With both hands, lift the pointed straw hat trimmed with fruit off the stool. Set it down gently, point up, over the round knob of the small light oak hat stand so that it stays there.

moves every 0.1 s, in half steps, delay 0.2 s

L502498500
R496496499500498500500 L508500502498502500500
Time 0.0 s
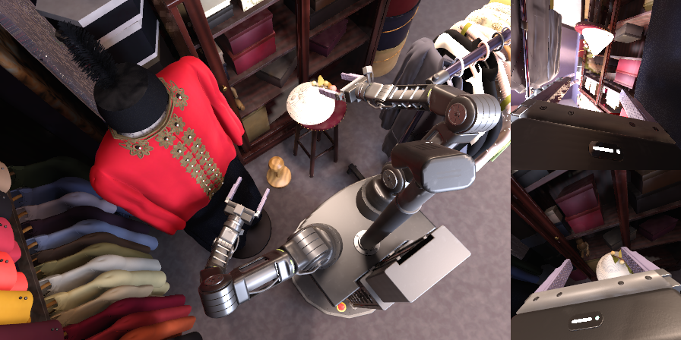C567 R534789457440550563577515562110e605697361 L453811362542507590410494543110e440736257

R487492495502494500500 L520504504496506501500
R471486491503490503500 L539512511491512502500
R452478487505482503500 L559520520487520501500
R433474479505474503500 L579528522481528504500
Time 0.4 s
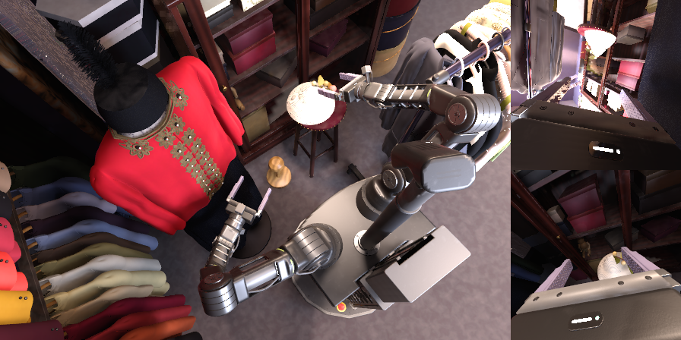C567 R529787456436548560573515567110e605697362 L459813364548512587413495549110e439735259

R419472467505468503500 L598536520474536508500
R414476456506464501500 L608546514470538516500
R413484448505460495500 L607554508468540522500
R420496445505458489500 L594564501466540531500
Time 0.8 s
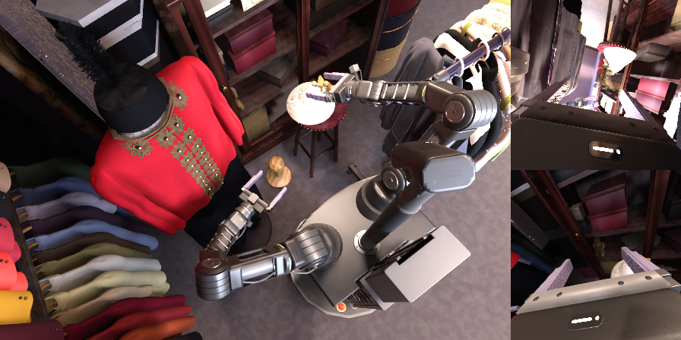C567 R511782448423545544554512583110e603697365 L481823368567532567429501571110e435732272

R430512445504458480500 L579572497466540542500
R448532458509464471500 L550574507470534551500
R472550477512472464500 L519572523479526559500
R498558508517482459500 L489560547490518563500e548458607
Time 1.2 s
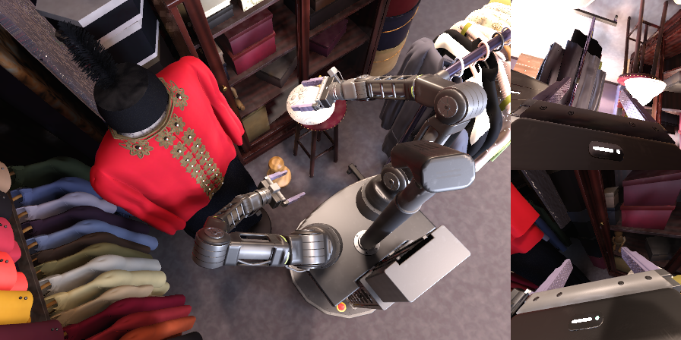C567 R498785439421556525532502595110e599698371 L494837369568562540449501586110e436726294

R520556539526492459500 L467544573502512562500
R535548563529500461500 L455524592512506558500
R544536578533504464500 L452508602517500551500
R547522584533508471500 L453492608521498544500
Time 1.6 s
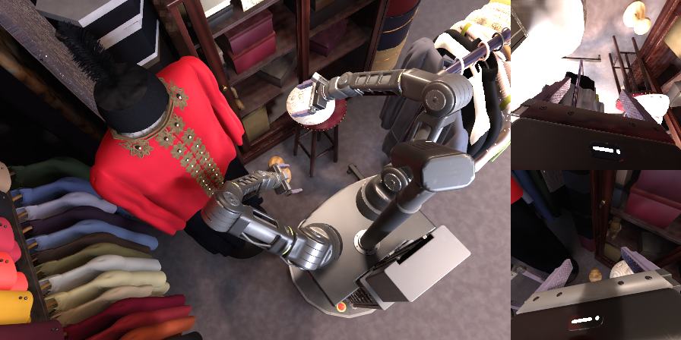C567 R501798449441574533521474594110e592699378 L487847387533587536462477590110e448718316

R548512587534510475500 L457482609524496540500
R552502586534510477500 L459472608525494534500
R555492584535510479500 L462466606528494531500
R555484582535510483500 L466460605528494529500
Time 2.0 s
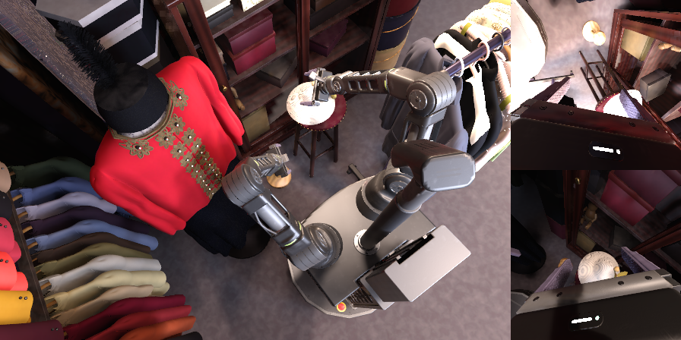C567 R510800465455573552519451585110e581698377 L479844408510586550468455583110e462714330

R554480580535508483500 L468454604529494527500e545502539
R555476574534508485500 L473448603530496523500e539506535
R554470568534506487500 L476442599530496521500e530510531
R555466564534506487500 L480436598532496522500e524514528
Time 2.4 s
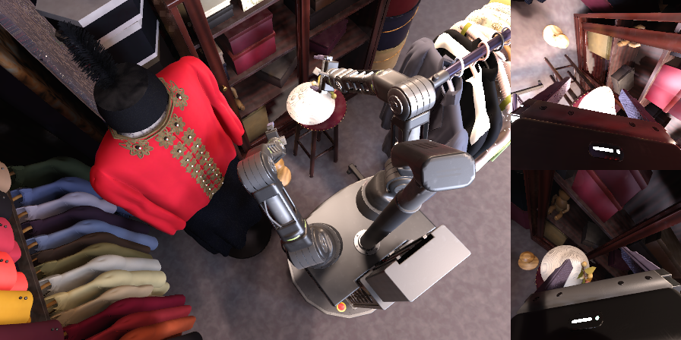C567 R521796483467562572516429569110e569698376 L472834432493573568477433570110e471714338

R554464559534504487500 L483432595532496522500e520516529
R550462552534502487500e477512513 L488428592532496520500e518518529
R551460546534502487500 L490422588533498518500e517520526
R552458542534500487500 L495418585535500518500
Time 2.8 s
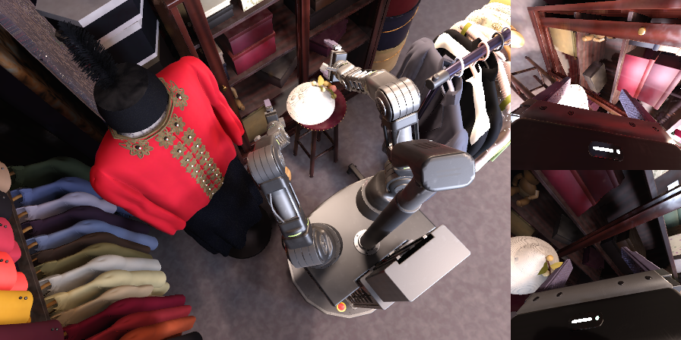C567 R533789496474545586510413548110e563700377 L468819453481553583487415551110e476717344

R549454536531498489500 L500414582535500518500
R549456529531496489500 L507410577535500516500
R548456523531496489500e493510521 L513408571535502516500
R544460516527496488500e494510519 L513412560534502514500
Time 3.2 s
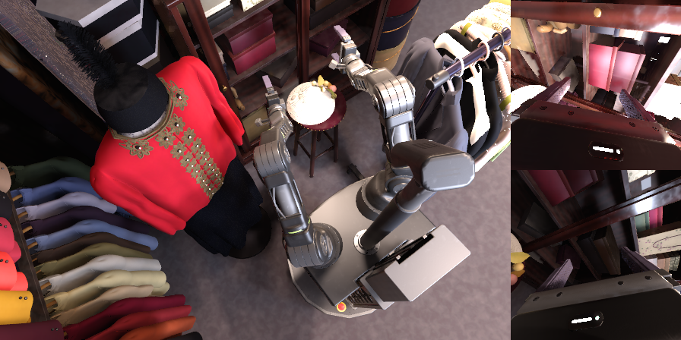C567 R544780505476525594501403526110e562702381 L468800472476527593499404528110e479722349

R537466510523494489500e498508516 L516424549530502513500
R528474504516496491500 L515442532524504510500
R518482500511498496500 L510460519515504505500
R507488497507498497500 L505478507507502504500
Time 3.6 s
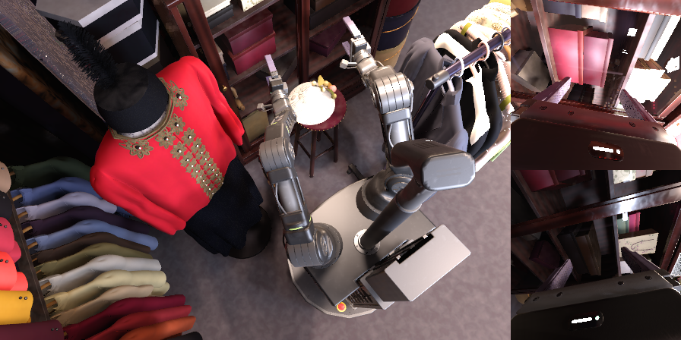C567 R552772508474510596492401508110e562704384 L472783484477502597509401505110e482726353

L502490500504500501500
L500498498
hold
hold
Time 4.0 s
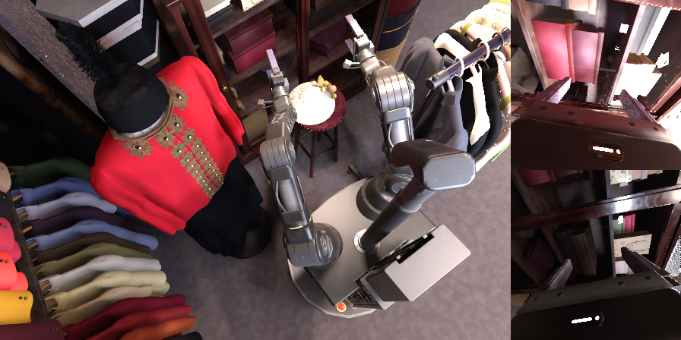C567 R553771508473509596491401506110e563704385 L472781485477500597510401502110e482727354

hold
hold
R499496496 L499496494
hold
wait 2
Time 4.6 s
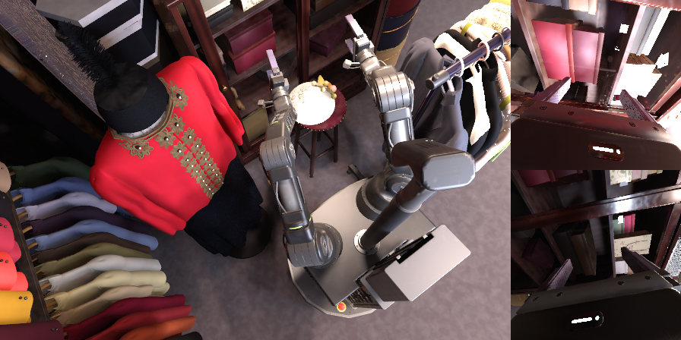C567 R553771508473509596491401507110e563704385 L472781485477500597510401502110e482727354

L498498498
R499500496 L498502498
R499508496e498512500 L498508498e504512501
R501516496e498522500 L498516498e504520501
R500524498e500528500 L501524496e500528500
R498530498e500534500 L499530496e500534500
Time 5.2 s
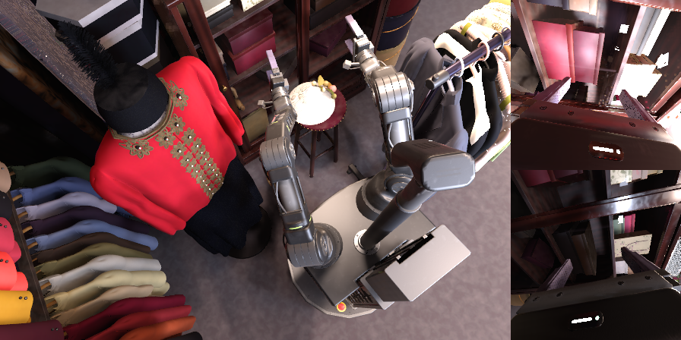C567 R553774508473509596491401507110e562706385 L472784485477500597510401502110e483729354

R499538496e498542502 L498538498e500542502
R499544496e495544505 L500544498e499546504
R500546498e494546509 L500548498e499548506
R500544498e496544507 L500546498e499546504
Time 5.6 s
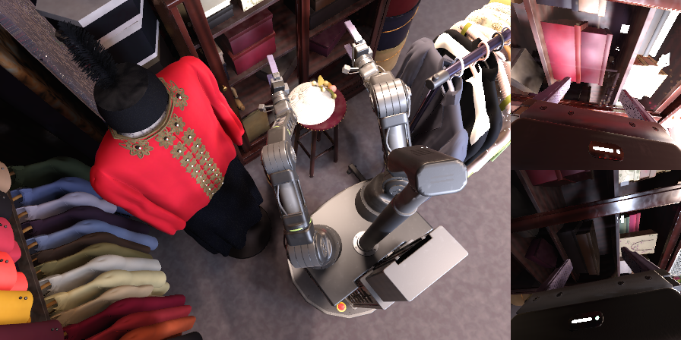C567 R553783508473509596491401507110e562715385 L472792485477500597510401502110e482738354

R498538498e498542502 L501540496e500542502
R499536496e498540500 L499536496e500540500
R501536496e500540500 L498536498e500540500
R500534498e500540500 L500536498e500540500
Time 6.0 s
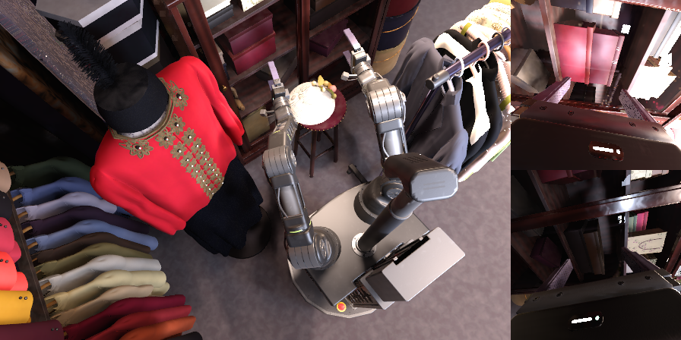C567 R553791508473509596491401506110e562724386 L472801485477500597510401502110e482747355

R498536498e498542502 L500538498e500542500
R498536498e500542500 L500536498e500540500
R498538498e500542502 L498538498e500542500
R500536498e500542502 L499536496e500542500
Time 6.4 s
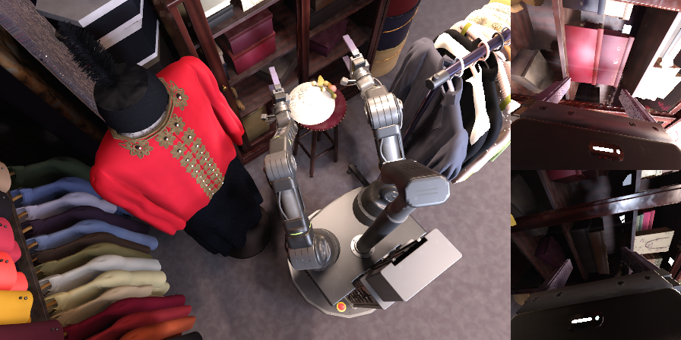C567 R553801508473509596491401507110e562733386 L472811485477500597510401502110e482756354

R501540496e498542502 L499540496e500544502
R499538496e498542502 L500540498e500542502
R498536498e498540502 L500538498e500542502
R500534498e500540500 L500534498e500540500
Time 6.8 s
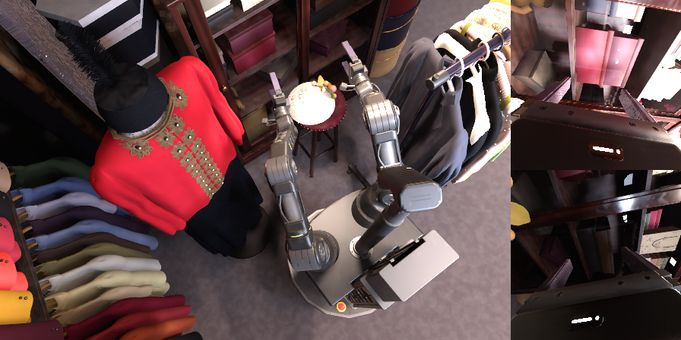C567 R553810508473509596491401506110e562742386 L472820485477500597510401502110e482765355

R500540498e500542502 L498538498e500542500
R498538498e500542502 L498538498e500542500
R498536498e500540500 L500536498e500540500
R501536496e498540500 L501538496e500542500
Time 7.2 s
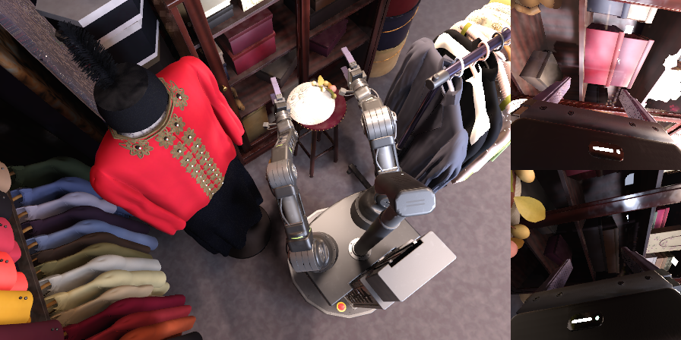C567 R553818508473509596491401507110e562751386 L472828485477500597510401502110e482774355

R501538496e498542502 L501540496e500544502
R498536498e500542500 L498538498e500542500
R498540498e500542502 L498538498e500544502
R500540498e498542502 L500538498e500542502
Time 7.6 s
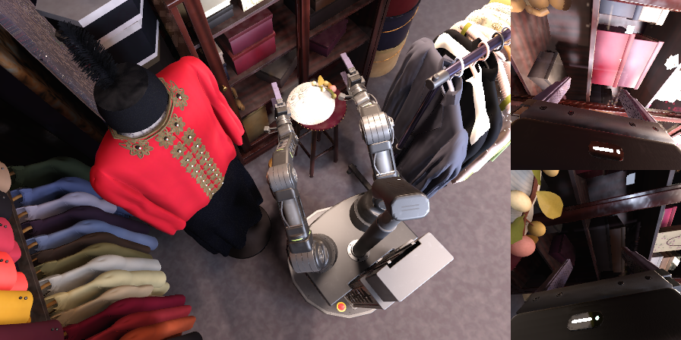C567 R553827508473509596491401507110e562759385 L472837485477500597510401502110e482783354

R500536498e498542502 L500538498e500542502
R500536498e500540500 L500538498e500542500
R498536498e500542500 L498538498e500542500
R498540498e498542502 L498540498e500544502
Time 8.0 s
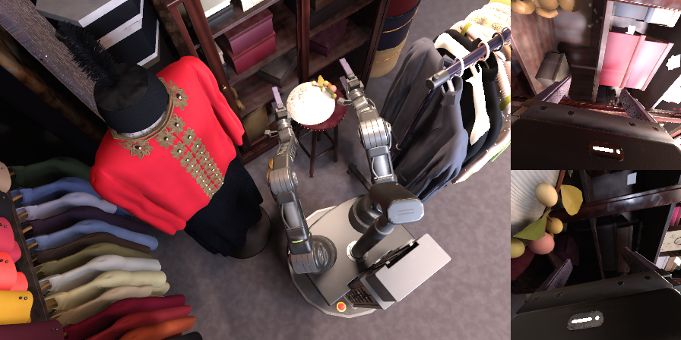C567 R553837508473509596491401507110e562768386 L472847485477500597510401502110e482792354

R498538498e498542502 L500536498e500542500
R500536498e500540500 L500536498e500542500
R500532498e502538498 L500532498e500540498
R498526498e505536495 L500528498e501536496
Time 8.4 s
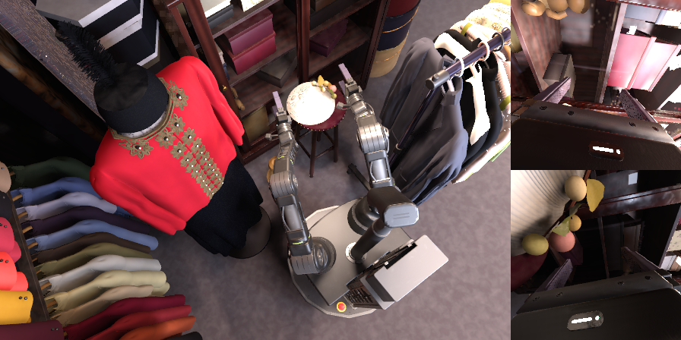C567 R553846508473509596491401507110e562778386 L472856485477500597510401502110e482801354

R498518498e503528495 L500520498e500528498
R500510498e500516498 L498512498e500516500
R500504498 Le500506502
hold
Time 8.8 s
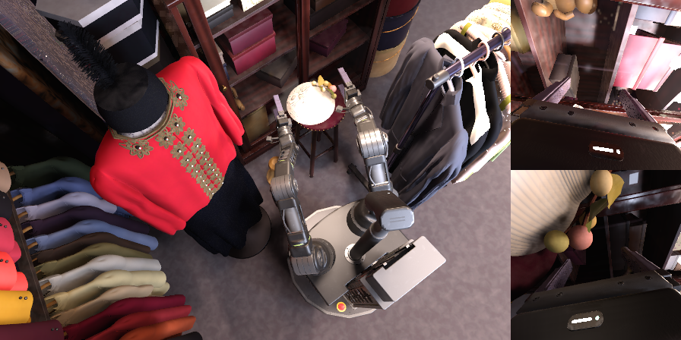C567 R553850508473509596491401506110e563783384 L472861485477500597510401502110e483806354

hold
hold
hold
R495504497 L507498497
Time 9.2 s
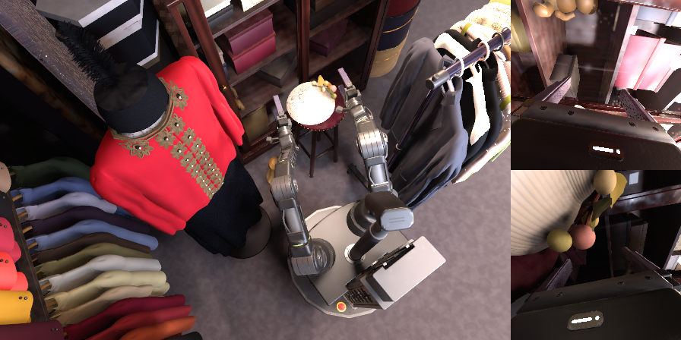C567 R553851508473509596491401507110e562783385 L472861485477500597510401502110e483806354

R489510495500498500500 L515498499
R475516494500494500500 L522496501500498500500
R461518493500492500500 L526496502
R453514489 L525496499
R454508486 L520496501
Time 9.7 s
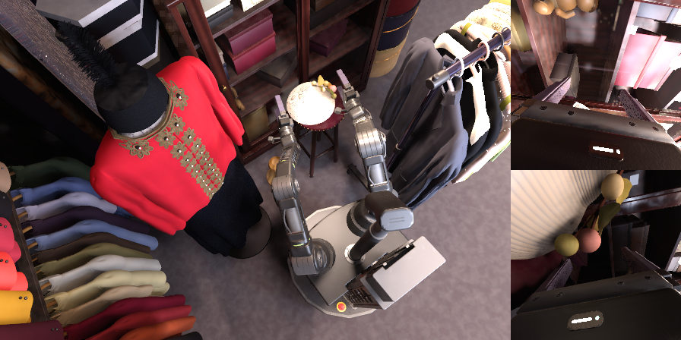C567 R549854507470509595491401506110e560785386 L476861485476500597510401503110e485806354

R453502481e470506487 L516496502500498500500
R453502481 L512496501
R458500484 L495496495
R462500485 L479496491
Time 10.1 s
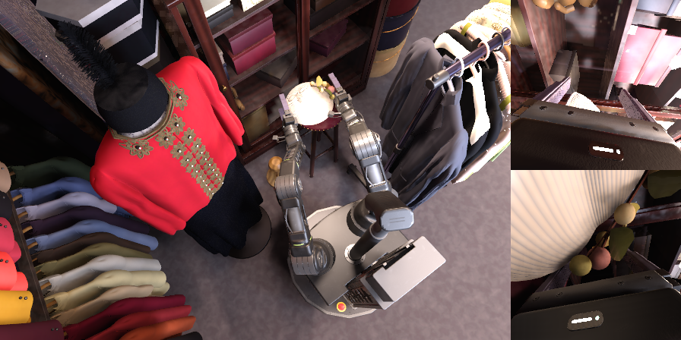C567 R539856504469509595490401506110e555786384 L480860486475500597510401503110e487806355

R466500486 L472498489
R472498489 L474500490
R479498491 L479498491
R487498495 L489498493
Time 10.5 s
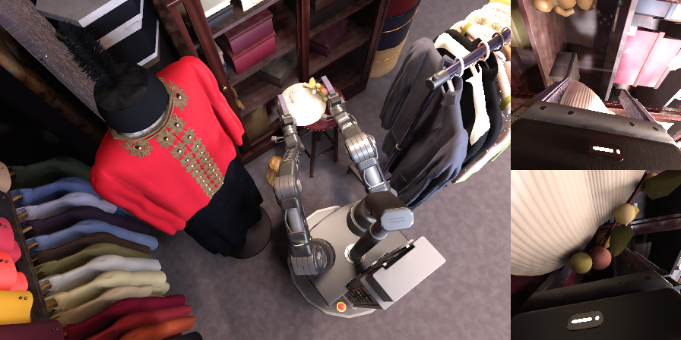C567 R531856502469509595490401506110e552786381 L475860484475500597510401503110e484805354

R497500497 L495500497
R502500498 L498506498500500498500
R506498501502498502500 L498514498499500494500
R507498504 L498518500500500492500
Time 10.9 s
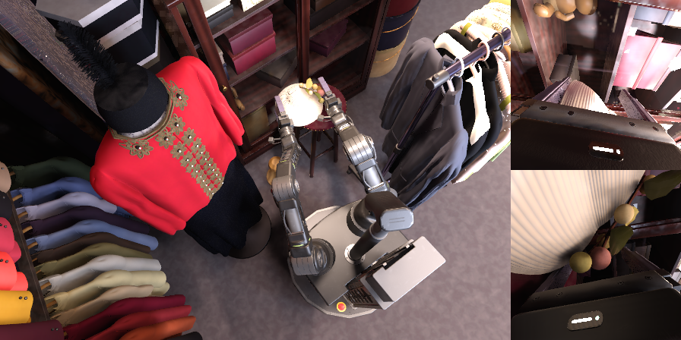C567 R529856501469509595490401506110e551786381 L474860484475500597510401503110e483806353

R505498505502496500500 L498522500500500490500
R503498505 L500524500499500487500
R502498502502496500500e494506507 L500522500498500489500
R502498502502496500500 L498520500500500492500
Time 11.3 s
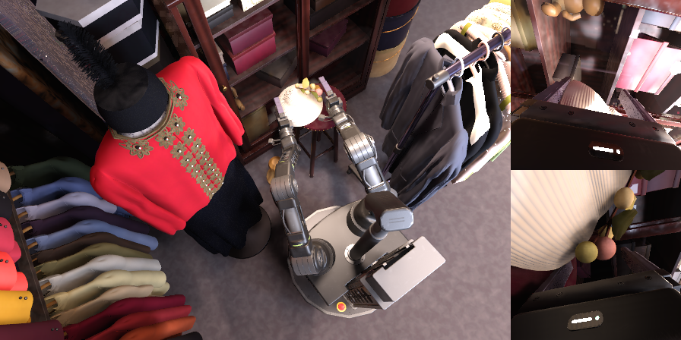C567 R530856502467508594491401505110e553786383 L473866484475503597502400503110e482808355

R502498502 L498514498499500494500
R502498502502498498500 L500506498
hold
hold
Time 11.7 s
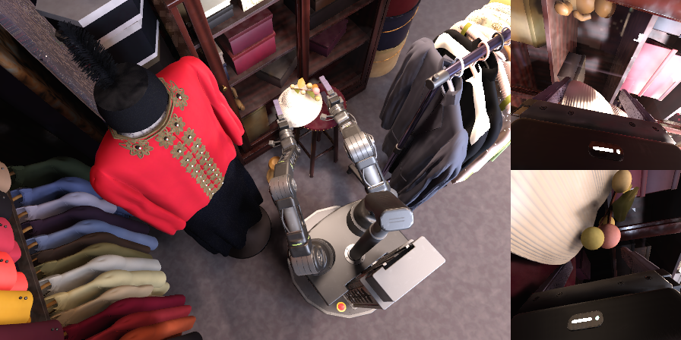C567 R531856503464508593491401505110e552787384 L473869484475505597497400504110e481809355

hold
hold
R494498499502500502500
R488496499501500504500 L498498498500500500460
R476496499498500508500 L498498498500500500460
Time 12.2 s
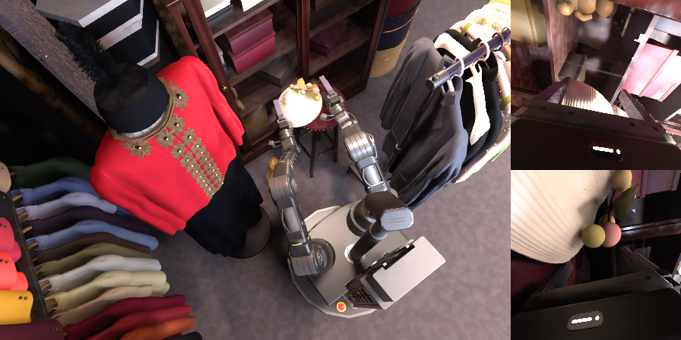C567 R530856503464507593491400504110e552787384 L473869484475505597497400504110e481809355

R469496499498500510500 L500496498502500500460
R476492499501500506500 L500490500
R486490499 L500484502502500502460
R493486496504500499500 L500478502501500506463
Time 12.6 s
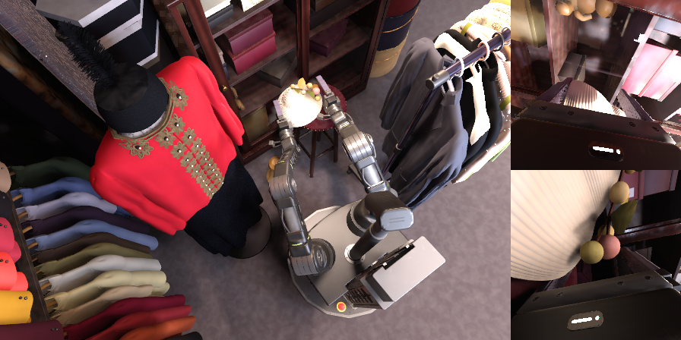C567 R525855503464506593497400505110e551787384 L473868484475504597497400504090e481809355

R497486495505500497500 L498476502501500506500
R499486496505500495500 L497476503501500506500
R500486498505500495500 L497476503501500506500
R500484498505500497500 L498478502501500506500
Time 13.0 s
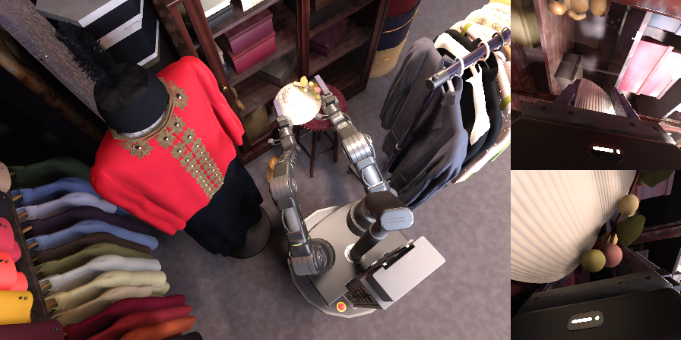C567 R524853503464504593494400502110e551787383 L473864485475503597501400503063e482808354

R501484496505500497500 L496478501501500506500
R501484496505500495500 L496478501498500508500
R498486498505498495500 L500476502498500508500
R498486498505500497500 L500476502501500506500
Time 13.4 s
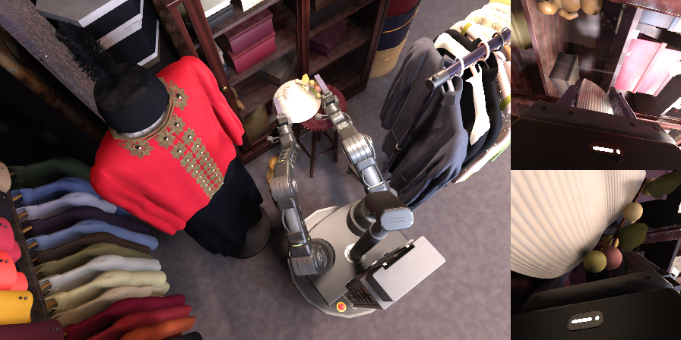C567 R524851503464503593491400499110e551786382 L472859486475502597505400503060e482806353

R501488496505500497500 L500478502501500506500
R499490496e491504496 L498484502501500506500
R500492498502500498500e490504498 L500490500
hold
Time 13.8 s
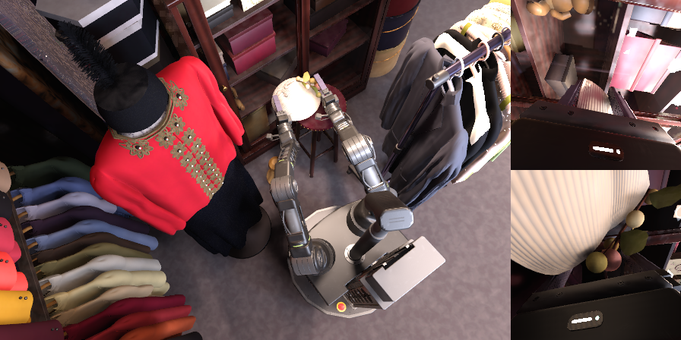C567 R524848502464501593489401496110e550786381 L472855487475500597509400502059e483805353

L500496498
hold
hold
hold
R494496490 L495498493
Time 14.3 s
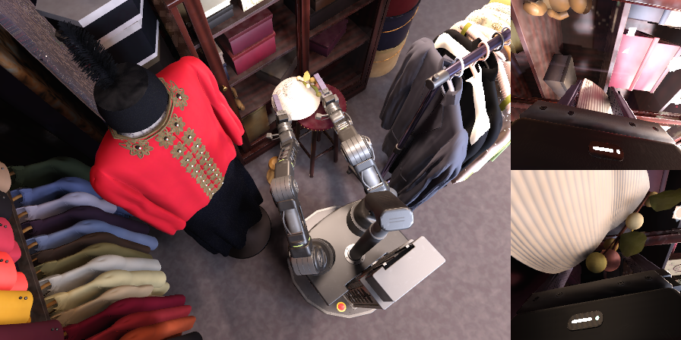C567 R524848503464500593488401496110e550786381 L472855487475500597510400502058e483805353

R485496484 L490496488
R475494474 L483494478
R468492462 L475492468500502502500e488480479
R460488450 L465490455
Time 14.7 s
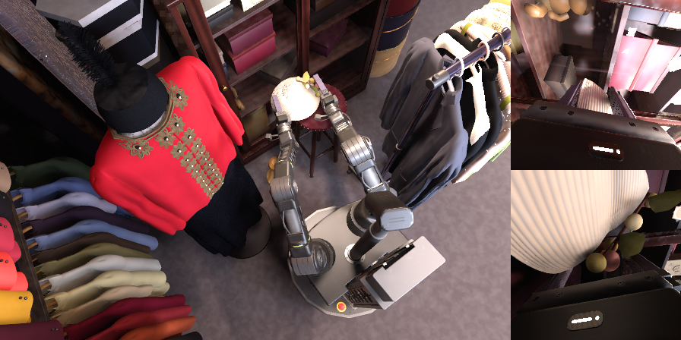C567 R522848500464500593488401496110e549785378 L471854485475500597510401502058e481803351

R452486442e486490452 L459486446
R445486434 L451488436
R444486428502502500500 L448490431
R445490426 L446492428
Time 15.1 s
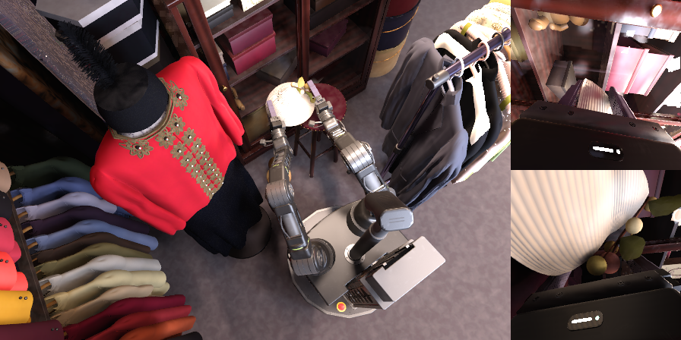C567 R511846487464500593488401496110e547783368 L461852473476500597510401503058e476797343

R446496428e482498445 L446496428
R448504429e477504446 L448502431
R448512431e474510451 L450512431
R451528438500498502500e463518463 L451530436
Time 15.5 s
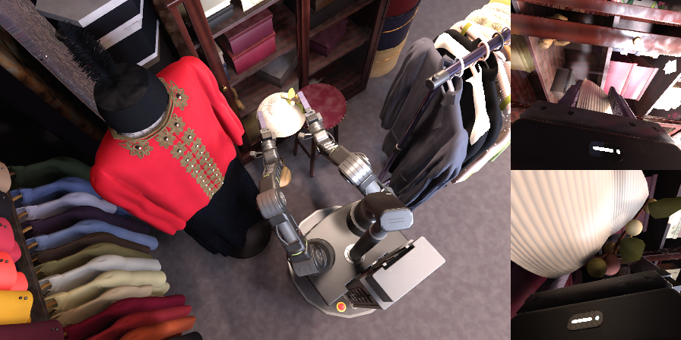C567 R501845474465500594488401495110e544782356 L450852459476500597510401503058e469791332

R456546449e452528475 L457546443500498500500
R465564463500496500500e443540491 L468564460
R474576480500496500500e437550506 L477576474500496500500
R485582495500496500500e438556521 L487584487500496500500
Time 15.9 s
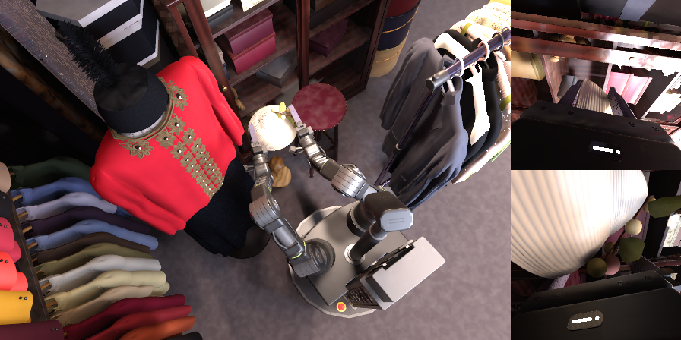C567 R491853461464500593489401496110e534788350 L440860446475500597510401503058e463793330

R493586505498496500500e442560530 L495586497500496500500
R497586512498496500500e447562535 L499586504498496500500
R501586515498494500500e450566538 L504584509498494500500
R502584519496494499500e458568542 L506584510498494500500
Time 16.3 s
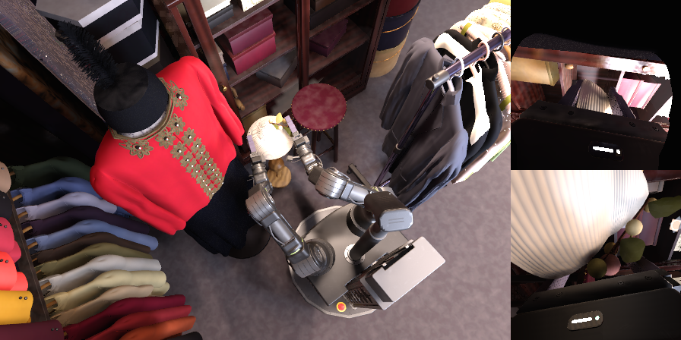C567 R487874461461501592489401496110e521801356 L437881444472501596509401504058e460805341

R502582519496496499500e466568542 L506584510498496500500
R502578517498496500500e471568539 L506578508498496500500
R503572513498494500500e470572522 L507570504498494500500
R502558509498494500500e473568502 L506558499498494502500
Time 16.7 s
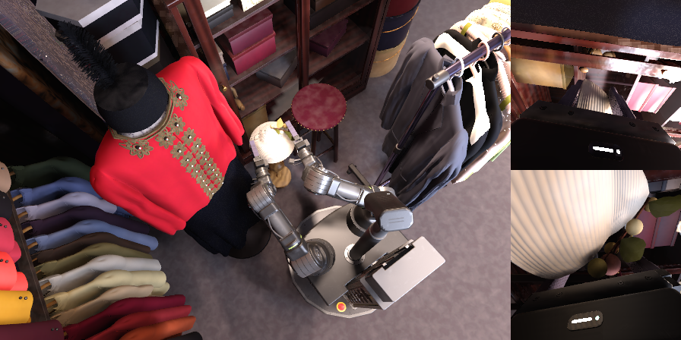C567 R487893465457502590488401497110e513817364 L438900446469502595509401505058e459820350

R501544504e482552498 L503546497498496502500
R500526500500498500500e490534500 L501528496
R498514498500498500500e491524494 L501514496500498500500
R498506500e494514492 L501504496
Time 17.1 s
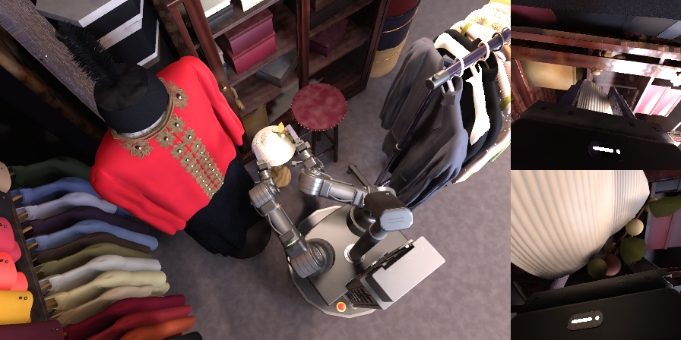C567 R488903466455503589488401498110e508828365 L439910446466503594509401507058e459828354

hold
hold
L502498500
hold
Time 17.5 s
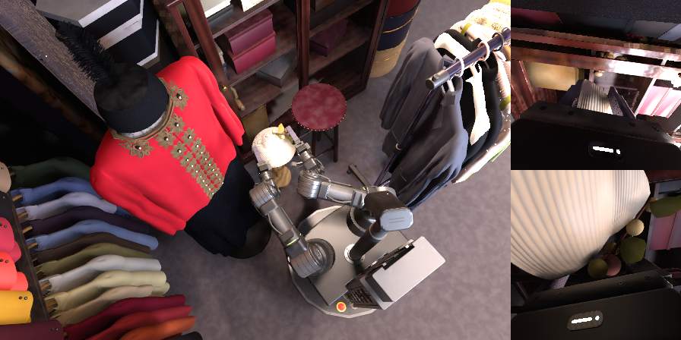C567 R487905466454503589488401497110e508830364 L439911446465503594509401507058e459829355

hold
L504498501
L503498503
hold
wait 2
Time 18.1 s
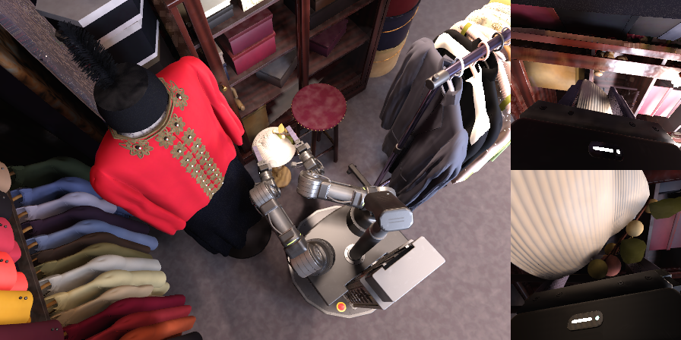C567 R487905466454503589488401497110e508830363 L439911446465503594509401507058e460829355

R502500498 L502500498
R502508498e500510500 L502508498e504508501
R500520498e500522500 L500520498e504522501
R500530500e500534500 L500530500e500532500
R500540500e499542504 L500538500e500542502
R500546500e499548506 L502546500e500548502
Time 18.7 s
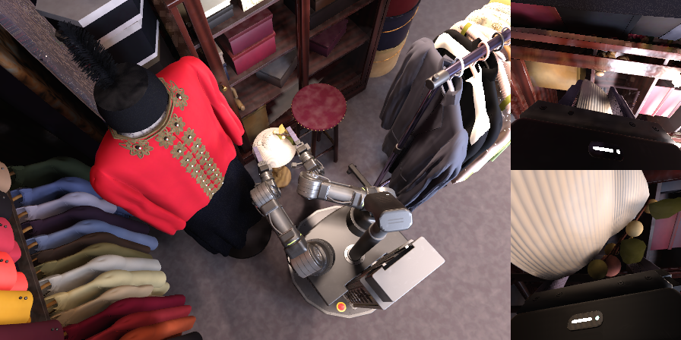C567 R487909466454503589488401497110e508835363 L439916446465503594509401507058e460834355

R500542498e500544502 L500542498e500544500
R500540498e500542502 L500540498e500542500
R500536500e500538502 L502536500e500538500
R500532500e500536500 L502534500e500536500
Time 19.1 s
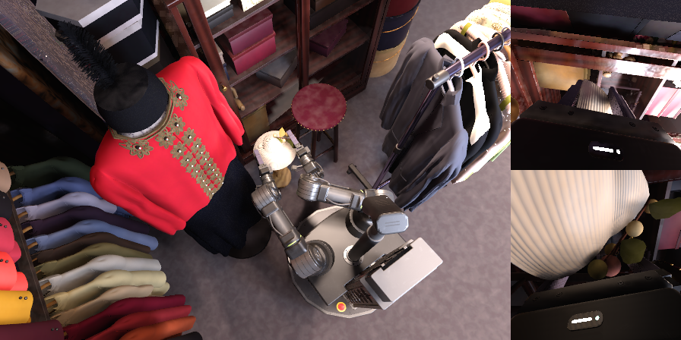C567 R487919466454503589488401497110e507844364 L439926446465503594509401507058e460844355

R500534500e500538500 L502536498e500538500
R500536498e500538500 L500536498e500538500
R500534498e500536500 L500534500e500536500
R502532500e502534500 L500530500e500534500
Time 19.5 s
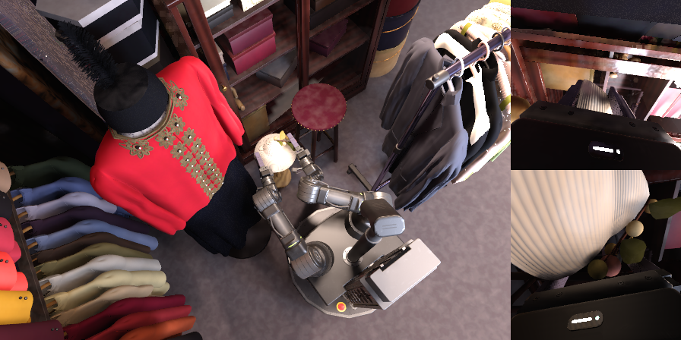C567 R487928466454503589488401497110e507853364 L439934446465503594509401507058e460852355

R502538500e502540502 L502538500e500540500
R502540500e500544502 L502540500e500542500
R500538500e500542500 L500538500e500540500
R500538500e500540500 L500538498e500540500
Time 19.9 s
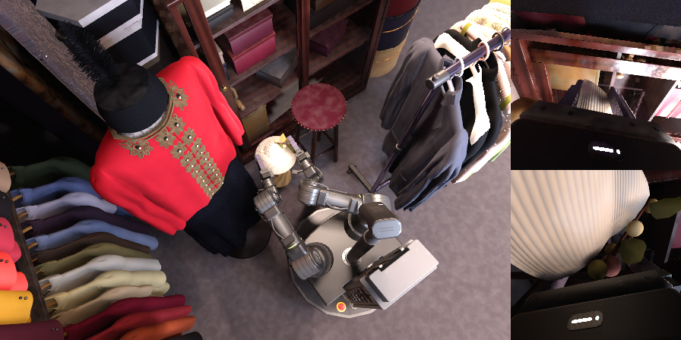C567 R488936466454503589488401497110e507861364 L439943446465503594509401507058e460861355

R500538498e500540500 L500538498e500540500
R500536498e500538500 L500536500e500538500
R500534500e500538500 L500534500e500538500
R500532500e500536500 L502532500e500534498
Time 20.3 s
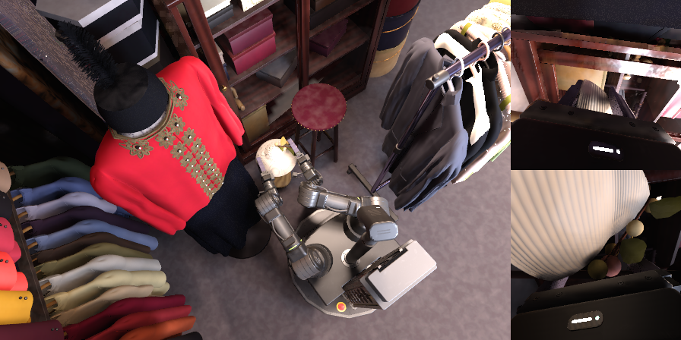C567 R487944466454503589488401497110e507870364 L439951446465503594509401507058e460869355

R500524498e503528497 L502524500e501526496
R500512498e502516498 L502512498
R500502500e500506500 L500502498
hold
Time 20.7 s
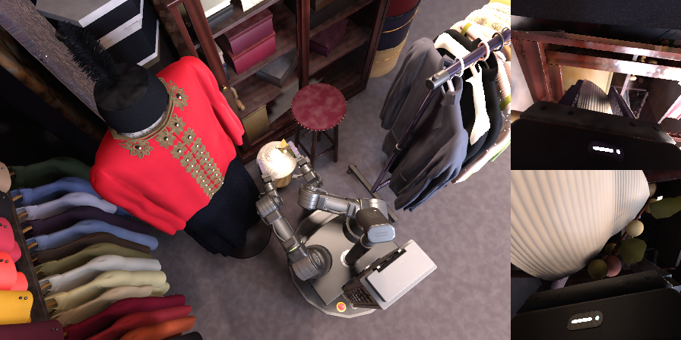C567 R487951466454503589488401497110e508876363 L439957446465503594509401507058e460875355

hold
hold
hold
R500506500e495512493 L500506500
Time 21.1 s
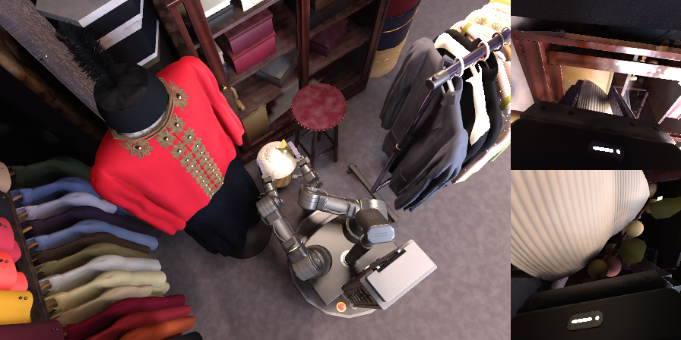C567 R487951466454503589488401497110e508876364 L439957446465503594509401507058e460875355

R500516498e492526490 L500516500
R500530498e489542487 L500530498
R501542496e490552492 L503542497
R501552494e489564485 L503552495
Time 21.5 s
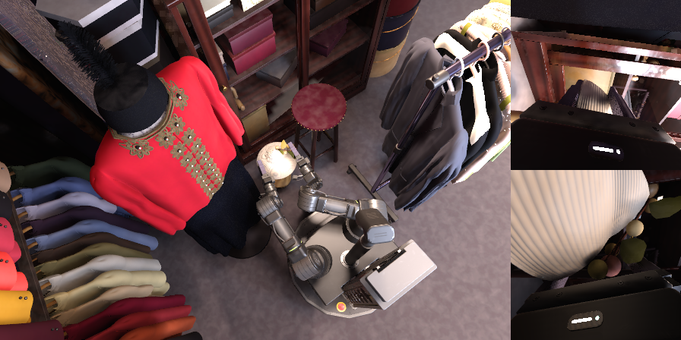C567 R487955466454503589488401497110e506881362 L439961446465503594509401507058e460879356

R501556494e491564486 L501556494
R501556494e496560499 L502556492
R501558494e500552508 L502556492500500500540e502530500
R501556494e504548511 L501556494500500500540e496554501
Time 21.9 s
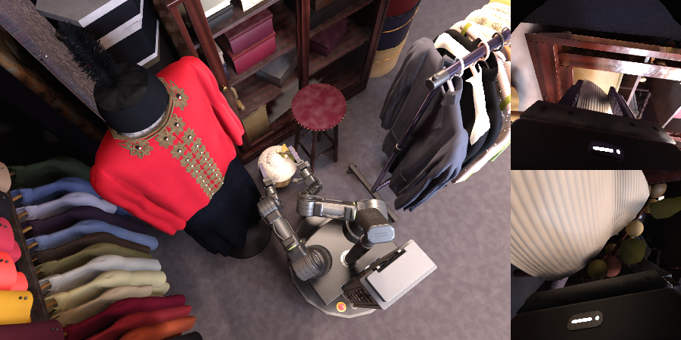C567 R488969465454503589488401497110e505894360 L440975445465503594509401507058e460890358

R501554494e505546513 L501556496500500500540e493564496
R501550496e506542512 L502546498500500500540
R502546498 L500534498500500500540
R502536500497500503500 L500524500500500500534
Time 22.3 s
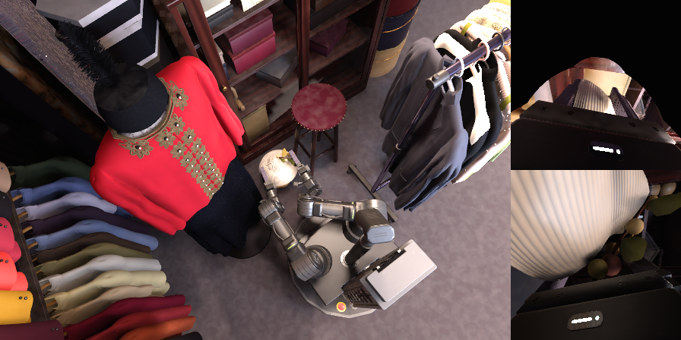C567 R488979464454503589488401497110e505905362 L440985444465503594508401507076e459902358

R503528503496500507500 L502520500
R505522503496500509500 L502514500
R506518501493500511500 L502510500
R504514501493500511500 L500504500
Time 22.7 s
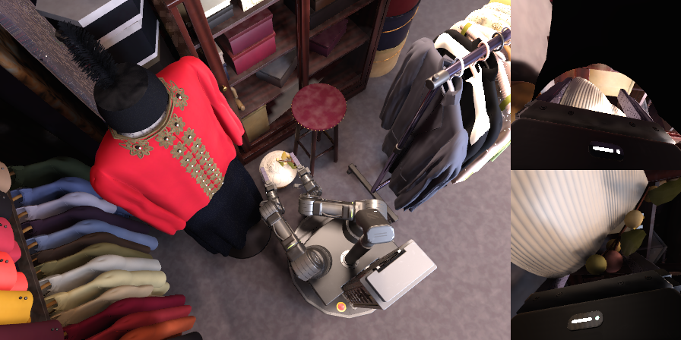C567 R489987465454503589494400500110e507910365 L440990444465503594508401507110e460907357

R506514501496500507500 L502502500
R504510501497500503500 L502502500
R500506500
hold
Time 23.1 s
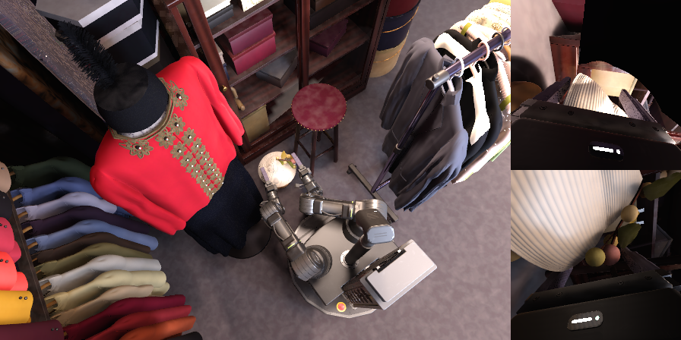C567 R489989465454503589498400503110e508912367 L440991444465503594508401507110e460908357

hold
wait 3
R502500502
L498498500
hold
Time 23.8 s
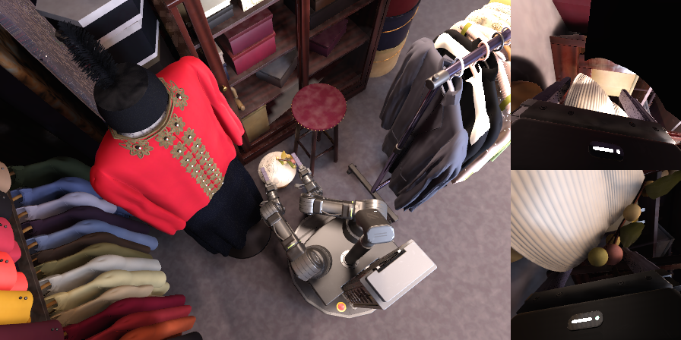C567 R489990465454504589498400503110e508912367 L440991444465503594508401507110e460908357

L500498500
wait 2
R505498497 L501498494
R510500494498500500500 L503500488498500500500
R517504487494500499500 L505502479494500499500
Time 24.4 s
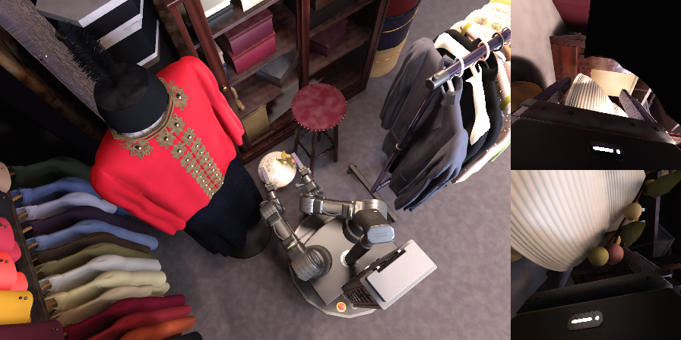C567 R490990465454504589498400503110e508912368 L440991444465504594508401507110e460908357

R524508483489500495500e495490487 L507506471490500498500
R533510481483500492500e493478486 L506508462487500495500
R538512478480500489500 L510510457483500494500
R540512476478500487500 L510508457481500494500
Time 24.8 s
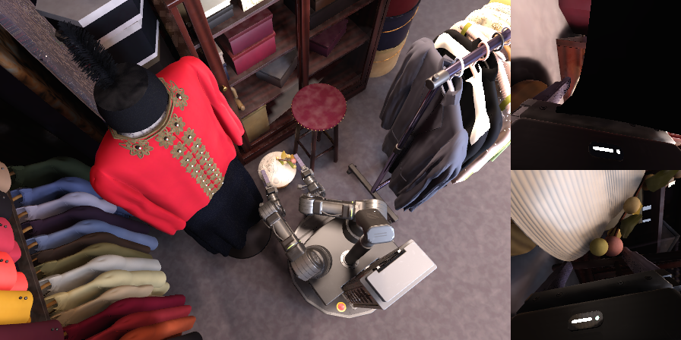C567 R495992462454513588495401511110e507909365 L441993438465511593506401514110e459903357

R536508477478500489500 L509506459479500491500
R533502479478500489500 L507502461479500491500
R531498480478500489500 L506498464481500494500
R524496485483500492500e497466495 L506498475487500495500
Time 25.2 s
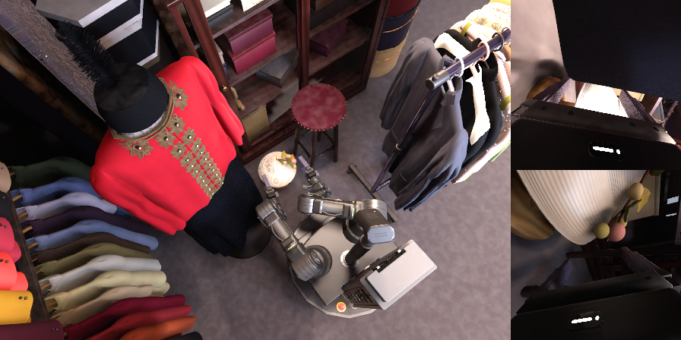C567 R503994456456531584486405528110e506900365 L443995428466527590500404529110e456893356

R515498489491500496500e497484493 L504498484493500496500
R507498495497500497500e502492500 L502498492496500499500
hold
R500500500
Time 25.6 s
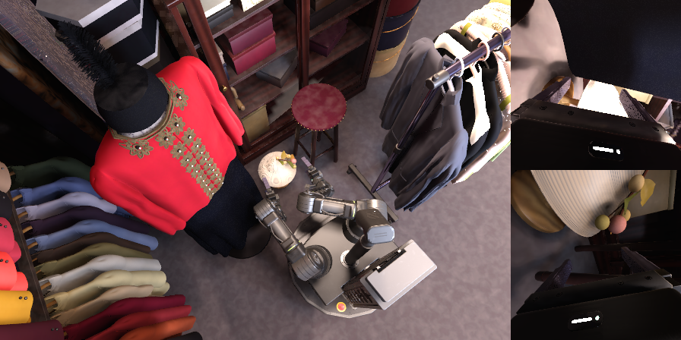C567 R507993454458540581482408536110e505895365 L444994424467535588498407536110e455888355

hold
hold
hold
hold
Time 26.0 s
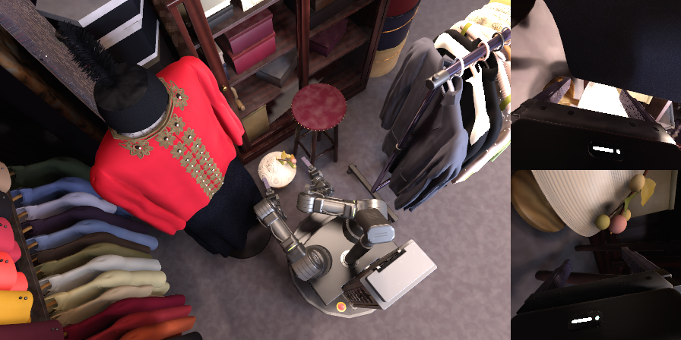C567 R507994454458540581482408536110e505895365 L444994424467534588498407536110e456888355

hold
hold
hold
hold
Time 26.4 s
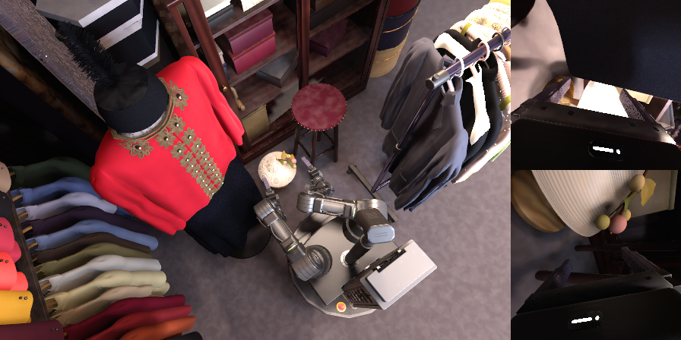C567 R507994454458540581482408536110e505895365 L444994424467534588498407536110e456888355

done
